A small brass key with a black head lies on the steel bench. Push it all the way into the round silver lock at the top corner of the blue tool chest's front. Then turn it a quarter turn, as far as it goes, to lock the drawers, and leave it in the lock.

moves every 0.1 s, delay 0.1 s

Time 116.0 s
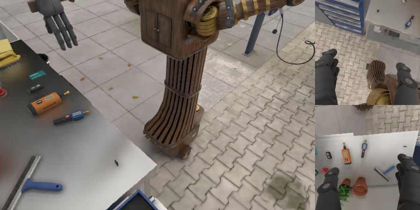C544 R409597432500600500571500429126t500425645i523574647m500574647r477574647e440568506 L549588455474590465416497554126t500576645i523426647m500426647r477426647e638576490

hold
Li500498499r500498499
Li500490495r500490495
Li500486493r500486493
Li500480489r500480489
Li500485491r500485491
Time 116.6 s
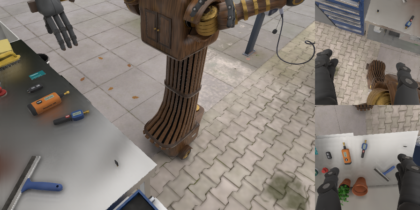C544 R409597432500600500571500429126t500425645i523574647m500574647r477574647e440568506 L549588455474590465416497554126t500576645i523412640m500426647r477412640e638576490

Li500487491r500487491
Li500491493r500491493
hold
hold
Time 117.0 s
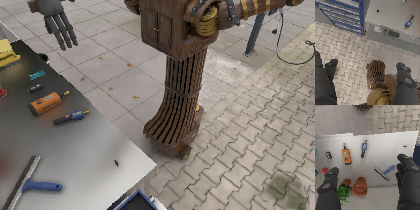C544 R409597432500600500571500429126t500425645i523574647m500574647r477574647e440568506 L549588455474590465416497554126t500576645i523398630m500426647r477398630e638576490

hold
L500499499
L499499497
L498499494
L497499491500500501500
L497499489
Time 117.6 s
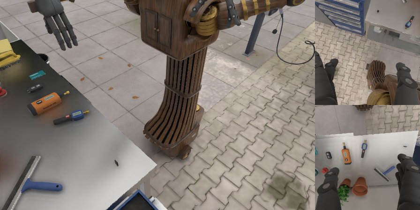C544 R409597432500600500571500429126t500425645i523574647m500574647r477574647e440568506 L548588453474590465416497554126t500576645i523398630m500426647r477398630e638576486

L496499487500499501500
L495498485501499501500
R500499501 L494499483501499502500
L492500481501499502500
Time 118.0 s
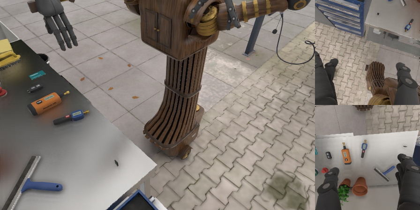C544 R409597432500600500571500429126t500425645i523574647m500574647r477574647e440568506 L546587448473590466416495554126t500576645i523398630m500426647r477398630e636576479

L491501479501499503500
L490502477501499503500
L489503476501498503500
R501499501 L487504475502497503500
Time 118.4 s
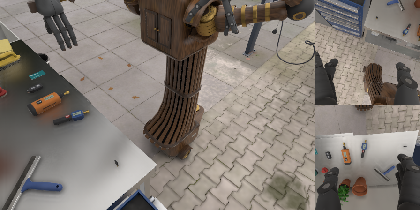C544 R409597431500600500571500430126t500425645i523574647m500574647r477574647e440568506 L542588437469589467415490552126t500576645i523398630m500426647r477398630e632582460

R499500502 L484506475503497504500
L482508473503497504500
R499500500 L482511472504496504500
L482513472505495504500
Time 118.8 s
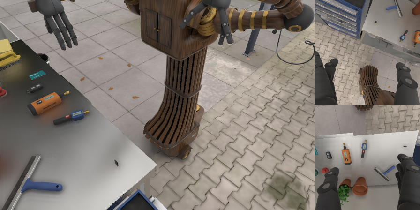C544 R408597432500600500571500429126t500425645i523574647m500574647r477574647e441567506 L535591425466589470414482547126t500576645i523398630m500426647r477398630e625588445

L482516474505494504500
L482517476505494504500
L481519477505494505500e469543462
L481521477506493504500e466549462
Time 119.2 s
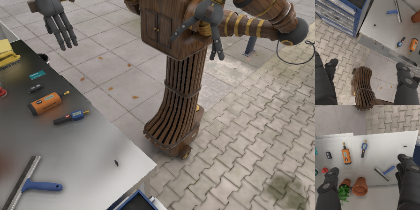C544 R409597432500600500571500429126t500425645i523574647m500574647r477574647e440567506 L527598414463589475411473538126t500576645i523398630m500426647r477398630e616599433

L479524477507493504500e470539473
L480526480507493503500
L482526484507493503500
L483525487507493502500
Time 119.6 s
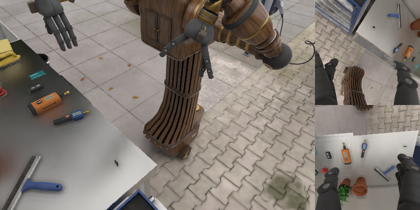C544 R409597431500600500571500429126t500425645i523574647m500574647r477574647e441567506 L518610404460589481410465525126t500576645i523398630m500426647r477398630e606614423

L483525488506493502500
L483525489506494502500
L485525490506494501500
L487523493506494501500
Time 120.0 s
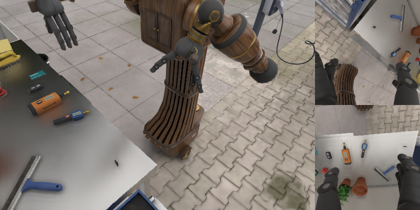C544 R409597432500600500571500429126t500425645i523574647m500574647r477574647e441567506 L511621399458590486409460512126t500576645i523398630m500426647r477398630e596628420

L489520496505495501500
L491517497504495500500
L492515498504496500500
L493513498503497500500
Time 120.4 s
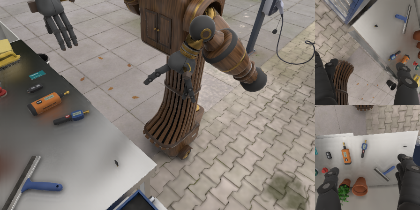C544 R409597432500600500571500429126t500425645i523574647m500574647r477574647e440567506 L506630397459591490409459502126t500576645i523398630m500426647r477398630e590636420

R501499500 L495509499502498500500
R501498501 L498505500502499500500
L499503500501499500500
R500500499
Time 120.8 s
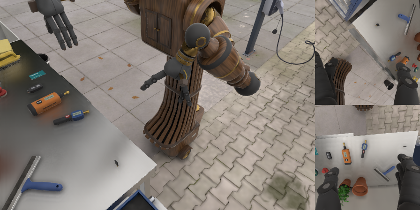C544 R409597432500600500571500429126t500425645i523574647m500574647r477574647e440568506 L504634396459591492409459498126t500576645i523398630m500426647r477398630e588639420

hold
hold
hold
R500499502
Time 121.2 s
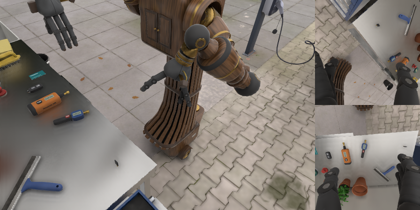C544 R409597431500600500571500429126t500425645i523574647m500574647r477574647e440569506 L504634396459591492409459498126t500576645i523398630m500426647r477398630e588639420

hold
L500499501
R500500500
hold
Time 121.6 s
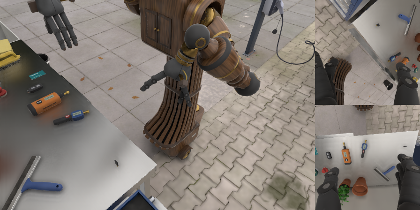C544 R409597432500600500571500429126t500425645i523574647m500574647r477574647e440568506 L504634397459591492409459498126t500576645i523398630m500426647r477398630e588639420

hold
hold
L493508494502497501500t500497500m500504500
L485517485504494502500t500488500m500512500
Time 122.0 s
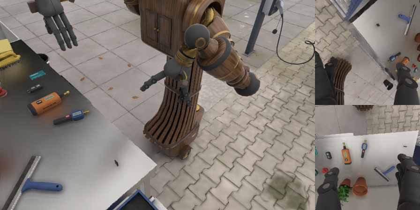C544 R409597432500600500571500429126t500425645i523574647m500574647r477574647e440568506 L504634396459591492409458497126t500575645i523398630m500426647r477398630e586641420

L477526478506492503500m500512500
L471531473507490503500t500490499m500511499
L468533473507488502500t500492499m500511499
L467532474507488501500t500493500m500512500
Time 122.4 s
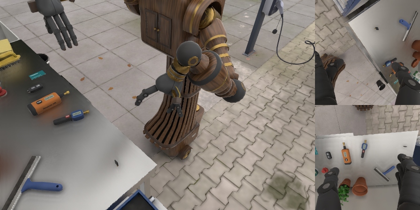C544 R409597432500600500571500429126t500425645i523574647m500574647r477574647e440568506 L495644388456590495412456484107t500564645i523398630m500439647r477398630e574651421

L467531475507488500500t500494500m500513500
L466530476508488500500t500493500m500513501
L464530477508487498500t500492500m500512500
L463531477508487497500t500492500m500512500
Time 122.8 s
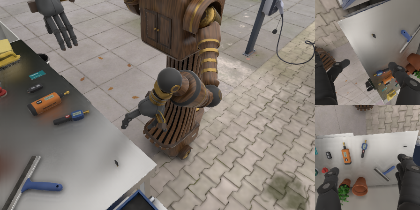C544 R409597432500600500571500429126t500425645i523574647m500574647r477574647e440568506 L478660375456590500418460460082t500556645i523398630m500456647r477398630e547661425

L463532479508487495500t500491500m500512500
L465532481508486493500t500491500m500512500
L470532485508486492500t500490500m500512500
L478530489508487491500t500491500m500512500
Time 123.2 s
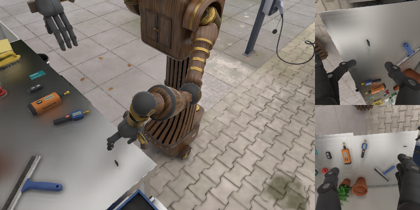C544 R408597432500600500571500429126t500425645i523574647m500574647r477574647e440568506 L463674366464593505424474440058t500546645i523398630m500470647r477398630e527657427

L488524494507490492500t500490500m500512500
L496517497504493494500t500489500m500506500
L500509499502496497500t500488500m500505500
Lt500488500
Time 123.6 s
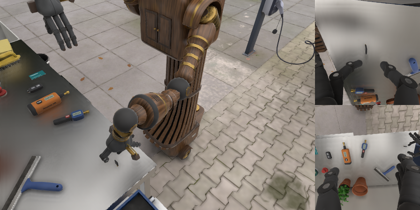C544 R408597432500600500571500429126t500425645i523574647m500574647r477574647e440568506 L458685364473596510431488429036t500535645i523398630m500482647r477398630e520653427

Lt500487500
Lt500493499m500502499
L500499500t500493498i500501500m500510496r500501500
Lt500496500i500499499m500500499r500499499
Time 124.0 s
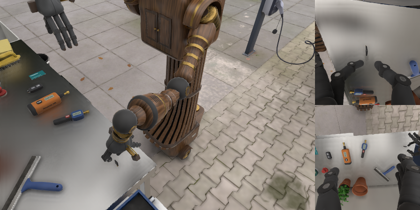C544 R409597432500600500571500429126t500425645i523574647m500574647r477574647e440568506 L459685364473596510431488429021t500523645i523399630m500485646r477399630e521653427

L500499499t500495499i500499499m500505499r500499499
Lt500490496i500500499m500512495r500500499
Lt500498500i500497497m500496501r500497497
Lt500500501
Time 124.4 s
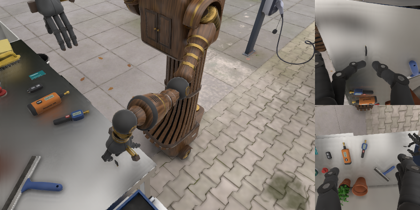C544 R409597432500600500571500429126t500425645i523574647m500574647r477574647e440568506 L458684364473596510431488429004t500516643i523402633m500494643r477402633e520652427

Li500493494m500490504r500493494
Li500496496r500496496
L500503500500499500500i500496496r500496496
L500509500i500498498r500498498
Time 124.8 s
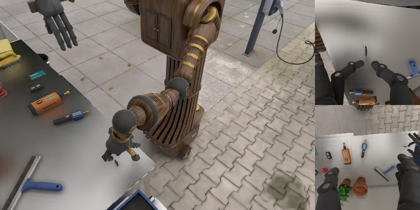C544 R409597432500600500571500429126t500425645i523574647m500574647r477574647e440568506 L458684364473596510431488428016t500518645i523399631m500484647r477399631e520652427

L500514500500499500500
L500514500i500497498r500497498
L500513501i500496497r500496497
L500511501i500498498r500498498
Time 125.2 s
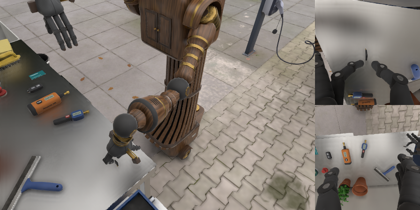C544 R409597432500600500571500429126t500425645i523574647m500574647r477574647e440568506 L458690364473596509432488428016t500518645i523399631m500484647r477399631e521654427

L500508501
L500505500
L500504500i500498498r500498498
L500503500
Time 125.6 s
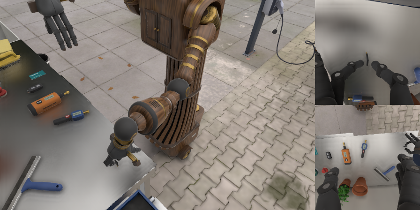C544 R409597432500600500571500429126t500425645i523574647m500574647r477574647e440568506 L458694364473596509432488428016t500518645i523399631m500484647r477399631e521655428

L501503500
hold
hold
L500499501
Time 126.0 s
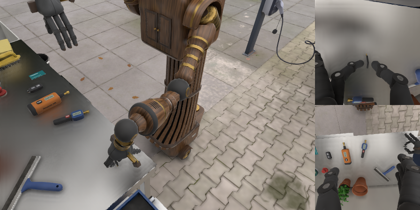C544 R409597432500600500571500429126t500425645i523574647m500574647r477574647e440568506 L459695364473596509432488428016t500518645i523399631m500484647r477399631e521655428

hold
Lt500496500i500498498m500505500r500498498
hold
Lt500495500m500506500
Lt500496500m500506500
Lt500496500m500506500
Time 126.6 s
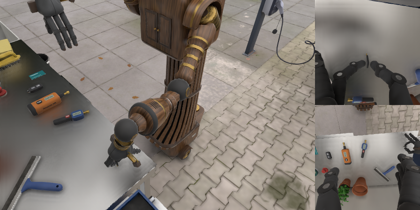C544 R409597432500600500571500429126t500425645i523574647m500574647r477574647e440568506 L458695364473596509432488428008t500515645i523400632m500489647r477400632e521656428

Lt500496500m500506499
Lt500495500
Lt500496498i500498498m500508496r500498498
Lt500488493i500501500m500521488r500501500
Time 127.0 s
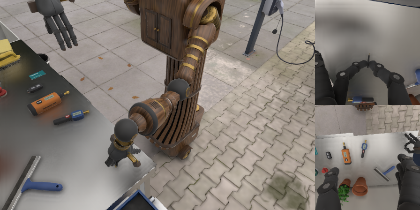C544 R409597432500600500571500429126t500425645i523574647m500574647r477574647e440568506 L458695364473596509432488428001t500511645i523400632m500493647r477400632e521656428

Lt500480489i500503503m500532479r500503503
Lt500479488i500505504m500534478r500505504
Li500505504m500533478r500505504
Li500505504r500505504
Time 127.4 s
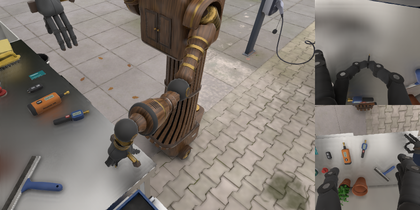C544 R409597432500600500571500429126t500425645i523574647m500574647r477574647e440568506 L458695364473596509432488428000t500510644i523405636m500495646r477405636e521656428

Li500505503r500505503
hold
L500497500501499502500i500503502r500503502
L501493500502499505500i500505503r500505503
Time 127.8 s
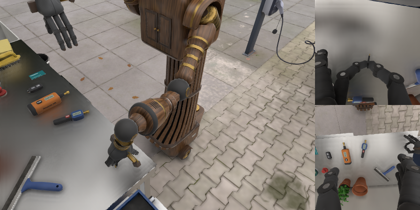C544 R409597432500600500571500429126t500425645i523574647m500574647r477574647e440568506 L458695364473596509432488428000t500510644i523411640m500495646r477411640e521656428

L503489499504498510500
L506485498506497514500
L510484498507497516500
L514484497507497517500i500502501r500502501
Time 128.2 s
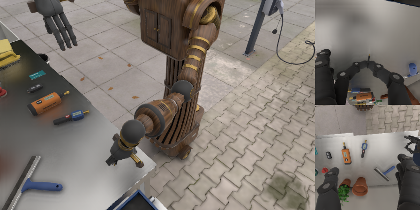C544 R408597431500600500571500429126t500425645i523574647m500574647r477574647e440568506 L460690363457589514438482424000t500510644i523415642m500495646r477415642e531657426

L516486497507497517500
L516488496507497517500
L516491496507496517500i500502501r500502501
L517493495507496517500
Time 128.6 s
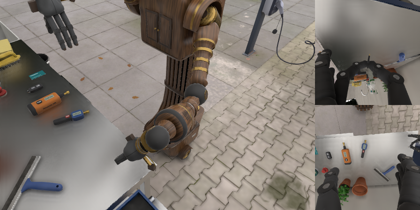C544 R409597432500600500571500429126t500425645i523574647m500574647r477574647e440568506 L465684362438576519446476420000t500510644i523417643m500495646r477417643e542659424

L519495494506495517500
L521496494506495517500
L522497494506494517500
R501499500 L522498494506493517500i500502501r500502501
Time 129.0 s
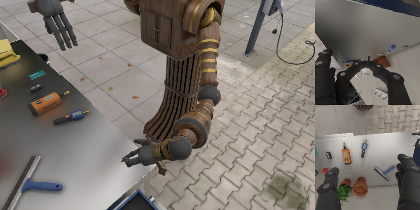C544 R409597432500600500571500429126t500425645i523574647m500574647r477574647e440568506 L474681359418553520460471413000t500510644i523418644m500495646r477418644e560662425

L522500494506493517500
L522500494506492516500
L523501494506491515500
L524501495505491515500
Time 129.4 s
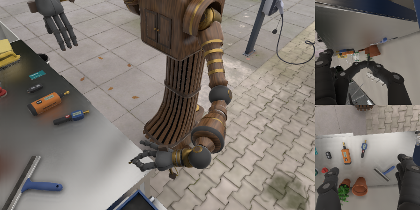C544 R408597431500600500571500429126t500425645i523574647m500574647r477574647e440568506 L483681356406530513478472407000t500510644i523420644m500495646r477420644e572664429

L525503495505490515500
R500500500 L524505494506489515500
L524507493506488514500
L525508494505488513500
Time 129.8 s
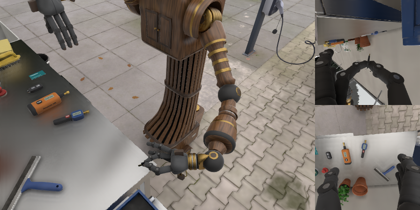C544 R409597432500600500571500429126t500425645i523574647m500574647r477574647e440569506 L492682354401511501496476403000t500510644i523420645m500495646r477420645e580665433

L526508495505488512500
L525508495505487512500
L522510495505486512500
L519511495504485511500
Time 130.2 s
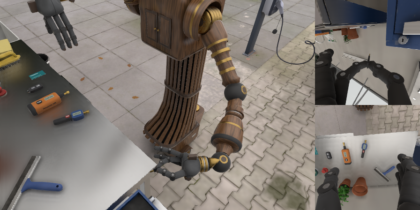C544 R409597432500600500571500429126t500425645i523574647m500574647r477574647e440568506 L505686350402491480521486403000t500510644i523420645m500495646r477420645e590668441

L516512494504485510500
R500500500 L513513493503484509500
L507513491501483507500
L499513490500482506500
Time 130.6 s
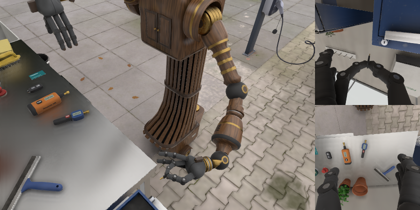C544 R409597432500600500571500429126t500425645i523574647m500574647r477574647e440567506 L511690347410480460542494409000t500510644i523420645m500495646r477420645e592671446

L494510490499484505500
L492506493499489503500
L494502496500494501500
L498501499500497500500
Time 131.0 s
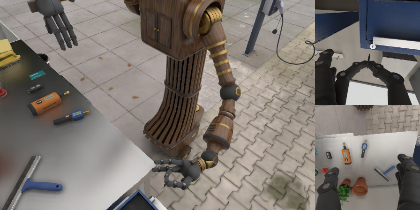C544 R409597432500600500571500429126t500425645i523574647m500574647r477574647e440567506 L510695343423474442561497421000t500510644i523420645m500495646r477420645e587677450

hold
R501499501 L501499501
hold
R499500501
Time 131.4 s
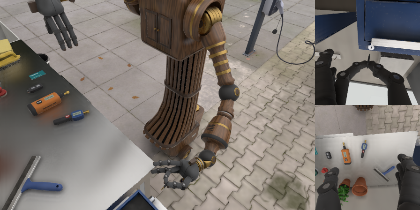C544 R409597432500600500571500430126t500425645i523574647m500574647r477574647e440568506 L510695343425474439563497423000t500510644i523420645m500495646r477420645e586678450

hold
L499500500
hold
R501499501
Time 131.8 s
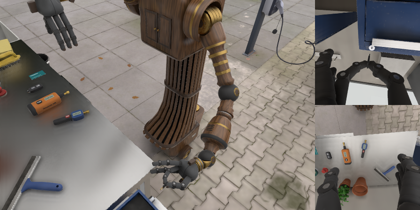C544 R408597432500600500571500429126t500425645i523574647m500574647r477574647e441567506 L509695342425474440563497422000t500510644i523420645m500495646r477420645e586678450

L500499500
L497499496
L494499492
L493498491
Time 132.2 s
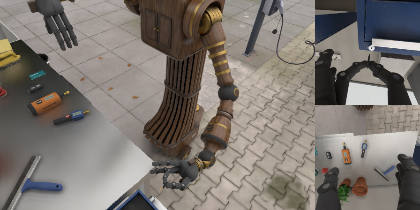C544 R408597432500600500571500429126t500425645i523574647m500574647r477574647e441566507 L508695341425474440563497422000t500510644i523420645m500495646r477420645e583678449

R501498500 L494498491
L495499492
R500501499 L497499494
L498500497
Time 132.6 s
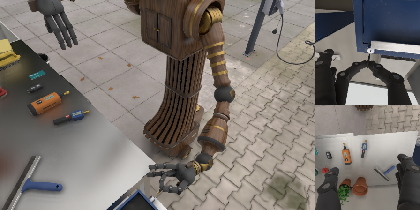C544 R408597432500600500571500429126t500425645i523574647m500574647r477574647e440569506 L505695337425474440563497422000t500510644i523420645m500495646r477420645e579678447

R501499501 L499499498
hold
hold
L499500500
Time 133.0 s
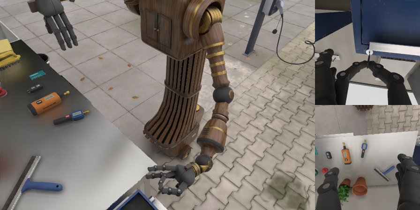C544 R409597432500600500571500429126t500425645i523574647m500574647r477574647e440569506 L505695337425474440563497423000t500510644i523420645m500495646r477420645e578678446

L498500500
hold
hold
hold
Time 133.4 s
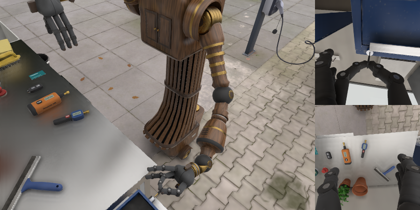C544 R409597432500600500571500429126t500425645i523574647m500574647r477574647e440568506 L505695336425474440563497423000t500510644i523420645m500495646r477420645e578678446

R500500500
L500499501
L502499502
L502499502
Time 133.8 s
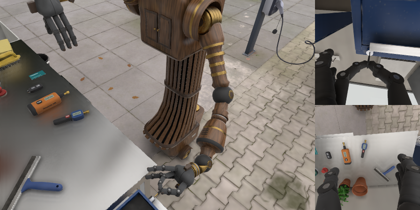C544 R409597431500600500571500430126t500425645i523574647m500574647r477574647e441568506 L505695337425474439563497423000t500510644i523420645m500495646r477420645e579678446

L499500501
L497500500
hold
L498500499
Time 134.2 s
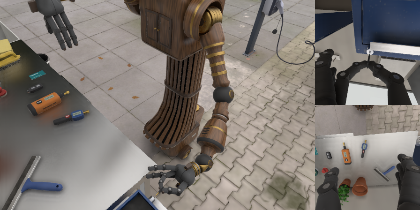C544 R408597432500600500571500429126t500425645i523574647m500574647r477574647e440568506 L505695337425474440563497422000t500510644i523420645m500495646r477420645e578678446

L498499498t500479488m500532479
L498499498
L498499498
L500500498
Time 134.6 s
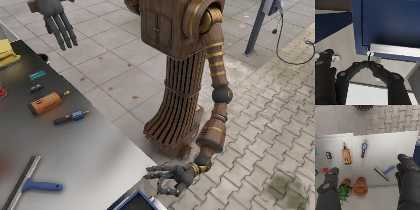C544 R409597432500600500571500429126t500425645i523574647m500574647r477574647e440568506 L504695336425474440563497422000t500510644i523420645m500495646r477420645e576678445

L500500499
R502499501 L500499500
hold
L500500499
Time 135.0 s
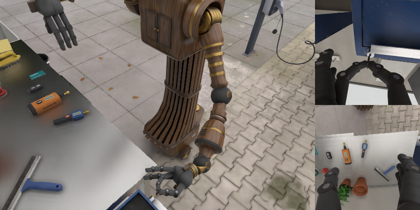C544 R409597432500600500571500429126t500425645i523574647m500574647r477574647e440567506 L503695336425474440563497422000t500509644i523420645m500495646r477420645e576678445

L500500498
hold
L500499499
L499499499
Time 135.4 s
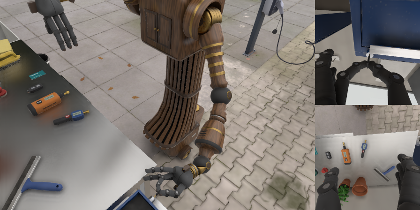C544 R409597431500600500571500429126t500425645i523574647m500574647r477574647e440569506 L503695335425474439563497423000t500509644i523420645m500495646r477420645e575678445

L498499499
L497499499
hold
hold
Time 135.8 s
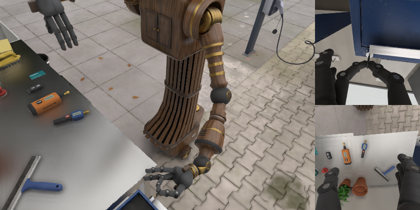C544 R409597432500600500571500429126t500425645i523574647m500574647r477574647e440568506 L503695335425474440563497422000t500509643i523420645m500494646r477420645e575678444

R499500500
L498499498
hold
L499499499
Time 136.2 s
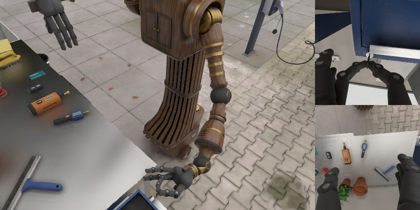C544 R409597432500600500571500429126t500425645i523574647m500574647r477574647e440568506 L503695335425474440563497422000t500509643i523420645m500494646r477420645e575678444

L500498500
L500498501
L501498502
L501499501
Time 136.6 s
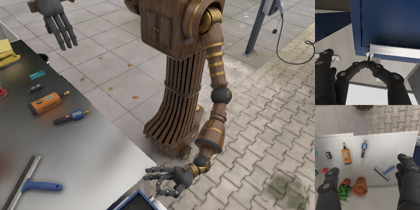C544 R408597432500600500571500429126t500425645i523574647m500574647r477574647e440568506 L503694335425474440563497422000t500509643i523420645m500494646r477420645e576678445

hold
hold
L500499500
R500499501
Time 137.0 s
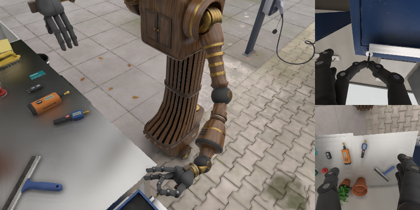C544 R409597432500600500571500429126t500425645i523574647m500574647r477574647e441568506 L504694335425474439563497423000t500509643i523420645m500494646r477420645e576678445

L497500499
R499500500 L497500499
L498499499
hold
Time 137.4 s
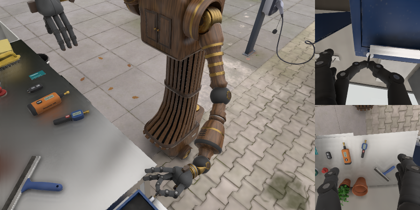C544 R408597432500600500571500429126t500425645i523574647m500574647r477574647e440568506 L502695334425474440563497422000t500509643i523420645m500494646r477420645e575678444

R501499501 L500499499
R501500500
hold
R500500500
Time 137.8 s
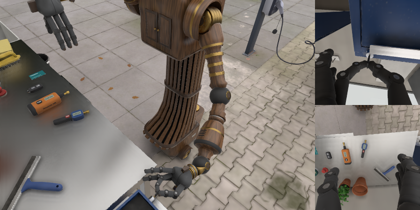C544 R409597432500600500571500429126t500425645i523574647m500574647r477574647e440568506 L502694334425474440563497422000t500509643i523420645m500494646r477420645e574678444

hold
hold
L499499499
L497499497
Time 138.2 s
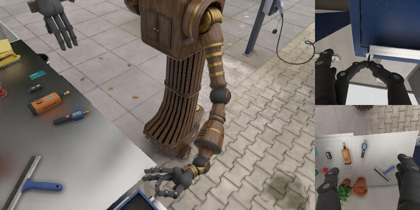C544 R409597432500600500571500429126t500425645i523574647m500574647r477574647e440568506 L502694334425474440563497423000t500509643i523420645m500494646r477420645e574678444

L496500496
L496500497
L497499498
R501500500 L496499497
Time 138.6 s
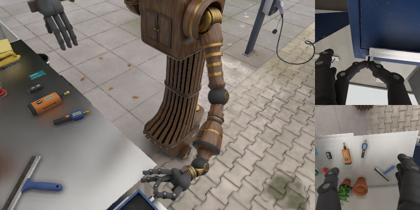C544 R409597432500600500571500429126t500425645i523574647m500574647r477574647e440569506 L501695333425474440563497422000t500509643i523420645m500494646r477420645e571678443

L495499495
L495499496
L496499497498500498500
R498501498 L496500497495500495500
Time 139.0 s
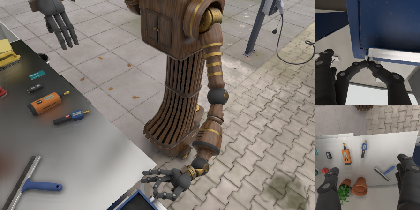C544 R409597432500600500571500429126t500425645i523574647m500574647r477574647e440568506 L501694332424474440563496422000t500509643i523420645m500494646r477420645e571677442

L497499498492500492500
R498501499 L497499499489500488500
L498499499486500486500
L498499499486500486500
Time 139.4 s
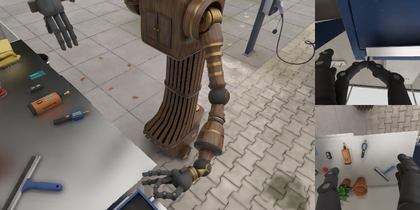C544 R409597432500600500571500429126t500425645i523574647m500574647r477574647e440568506 L501695332420478444560474425000t500509643i523420645m500494646r477420645e572676441

L498499499486500487500
L499499499486500486500
L498499499486500486500
L498499499486500486500
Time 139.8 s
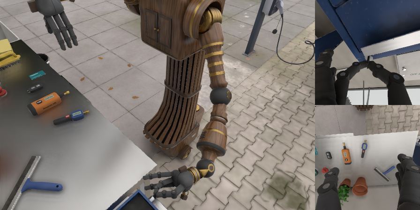C544 R409597432500600500571500429126t500425645i523574647m500574647r477574647e440568506 L501695332417483447554451431000t500509643i523420645m500494646r477420645e573675440

L499499499486500486500
L498499499486500486500
L499499499487500487500
L500499499487500487500
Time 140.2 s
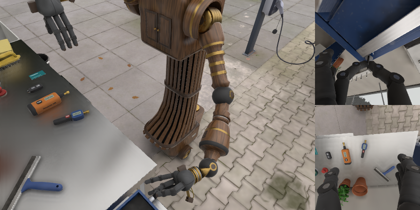C544 R409597432500600500571500430126t500425645i523574647m500574647r477574647e441567506 L501695332414491450539426445000t500509643i523420645m500494646r477420645e576673439

L499499499486500486500
R499500500 L499499499486500486500
L499499499486500486500
L499499499486500487500
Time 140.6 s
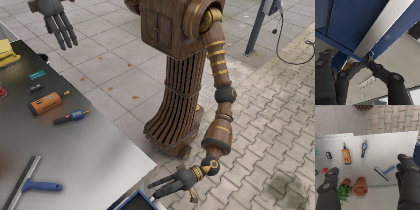C544 R409597432500600500571500429126t500425645i523574647m500574647r477574647e440568506 L501694332413498452524412460000t500509643i523420645m500494646r477420645e578672438

L498499499486500487500t500480489m500533478
L498499499486500486500
L499499499487500486500
L499499499487500487500
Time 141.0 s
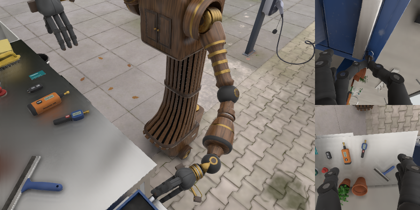C544 R408597432500600500571500429126t500425645i523574647m500574647r477574647e440567506 L501694332413508451502402481000t500509643i523420645m500494646r477420645e582671438

R500500501 L498499499486500487500
R500500499 L497499499486500487500
R499501497 L497499499489500489500
R499501498 L498499499492499492500
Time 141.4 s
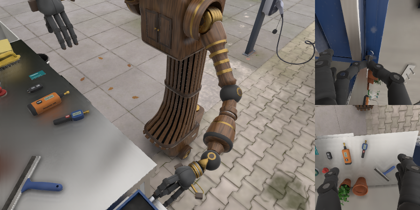C544 R409597432500600500571500429126t500425645i523574647m500574647r477574647e441567507 L501694332415514449485401498000t500509643i523420645m500494646r477420645e583670439

R500501499 L499499499
hold
hold
hold
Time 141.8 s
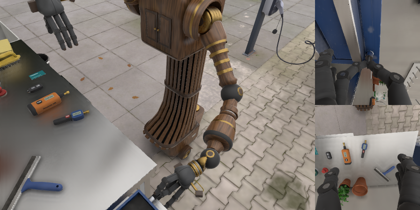C544 R409597432500600500571500429126t500425645i523574647m500574647r477574647e440568506 L501694332416515448480402503000t500509643i523420645m500494646r477420645e585670439

R499500500 L499499499503500503500t500485493m500526485
L500500499506500506500t500495498m500509496
L500499499505500506500t500501500m500499500
R501499500 L500499499503500503500t500502500m500498500
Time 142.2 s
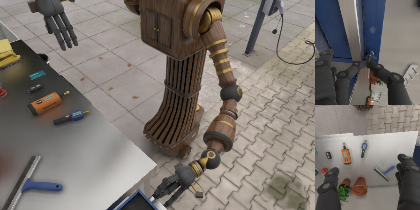C544 R409597432500600500571500430126t500425645i523574647m500574647r477574647e441568506 L501694332415514449485401498000t500510644i523420645m500493647r477420645e585670439

R500500500 L500500500t500503499m500498499
L500500501t500504499m500497499
L502500504t500515501i500489494m500485500r500489494
L506499507i500487492m500484500r500487492
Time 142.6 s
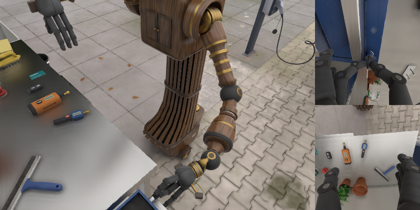C544 R408597432500600500571500429126t500425645i523574647m500574647r477574647e440568506 L501694333415513449487401496010t500516643i523417643m500488646r477417643e585670439

L512499512500500501500t500509501i500488492m500488500r500488492
L518499516i500491493r500491493
L524500522i500490492m500499501r500490492
R501500500 L526499526i500492493r500492493
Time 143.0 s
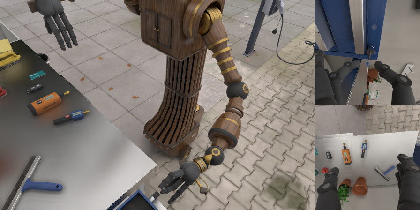C544 R409597432500600500571500429126t500425645i523574647m500574647r477574647e440567506 L508694339415513449488401496031t500524644i523403634m500476646r477403634e596666443

L524499525i500494495r500494495
L520500521m500501500
L511500512
hold
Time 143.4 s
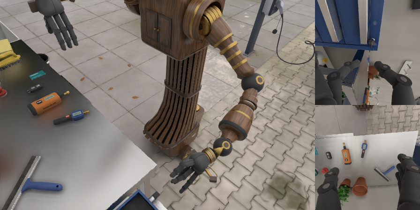C544 R409597432500600500571500429126t500425645i523574647m500574647r477574647e440568506 L517694348415513449487401496030t500525644i523397629m500477647r477397629e609658446

hold
hold
hold
R500499501
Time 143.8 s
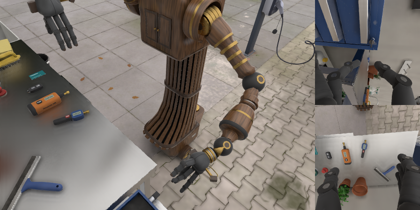C544 R409597432500600500571500429126t500425645i523574647m500574647r477574647e440568506 L516694348415513449488401496030t500525644i523397629m500477647r477397629e609658446

hold
hold
hold
hold
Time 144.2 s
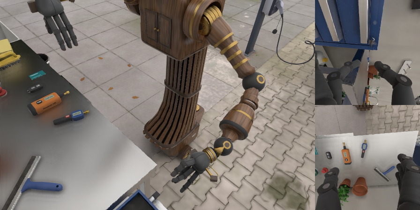C544 R409597432500600500571500429126t500425645i523574647m500574647r477574647e440568506 L517694348415513449488401496030t500525644i523397629m500477647r477397629e609658446

hold
hold
hold
hold
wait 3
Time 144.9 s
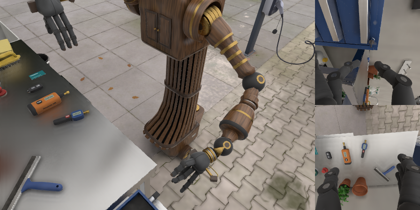C544 R409597432500600500571500429126t500425645i523574647m500574647r477574647e440568506 L517694348415513449488401496030t500525644i523397629m500477647r477397629e609658446

L501499501
R501499501
L500499501
R500501499 L500500500
L500500499
hold
hold
hold
R500499501
hold
hold
L500500500
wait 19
L499499501
L498500500
hold
hold
hold
L501499501
L502499500
L501499500
hold
hold
hold
hold
hold
hold
hold
R501499501
L501499501
hold
R500501499
hold
hold
L501499501
hold
R499499501 L499500500
L499500500
hold
hold
hold
R500499500
hold
hold
hold
hold
hold
hold
hold
hold
hold
hold
L501499501
hold
hold
hold
hold
R499500501
hold
hold
R502500500
hold
hold
R500499500
R500499502
R500499501 L501499501
hold
hold
R500500499 L501500499
hold
hold
hold
R500500501
hold
hold
hold
hold
hold
hold
hold
hold
R501499501 L500499501
hold
R499500501
R498500501
hold
hold
hold
hold
L502500500
hold
hold
hold
R501499501
hold
R500500500 L500499501
R500501499 L500500500
hold
R500499500
hold
hold
hold
hold
hold
hold
hold
hold
hold
hold
L501499501
R501499502 L500499501
R499499501 L498499500
hold
hold
hold
L500499501
L501499501
R501499501
R501499500
done
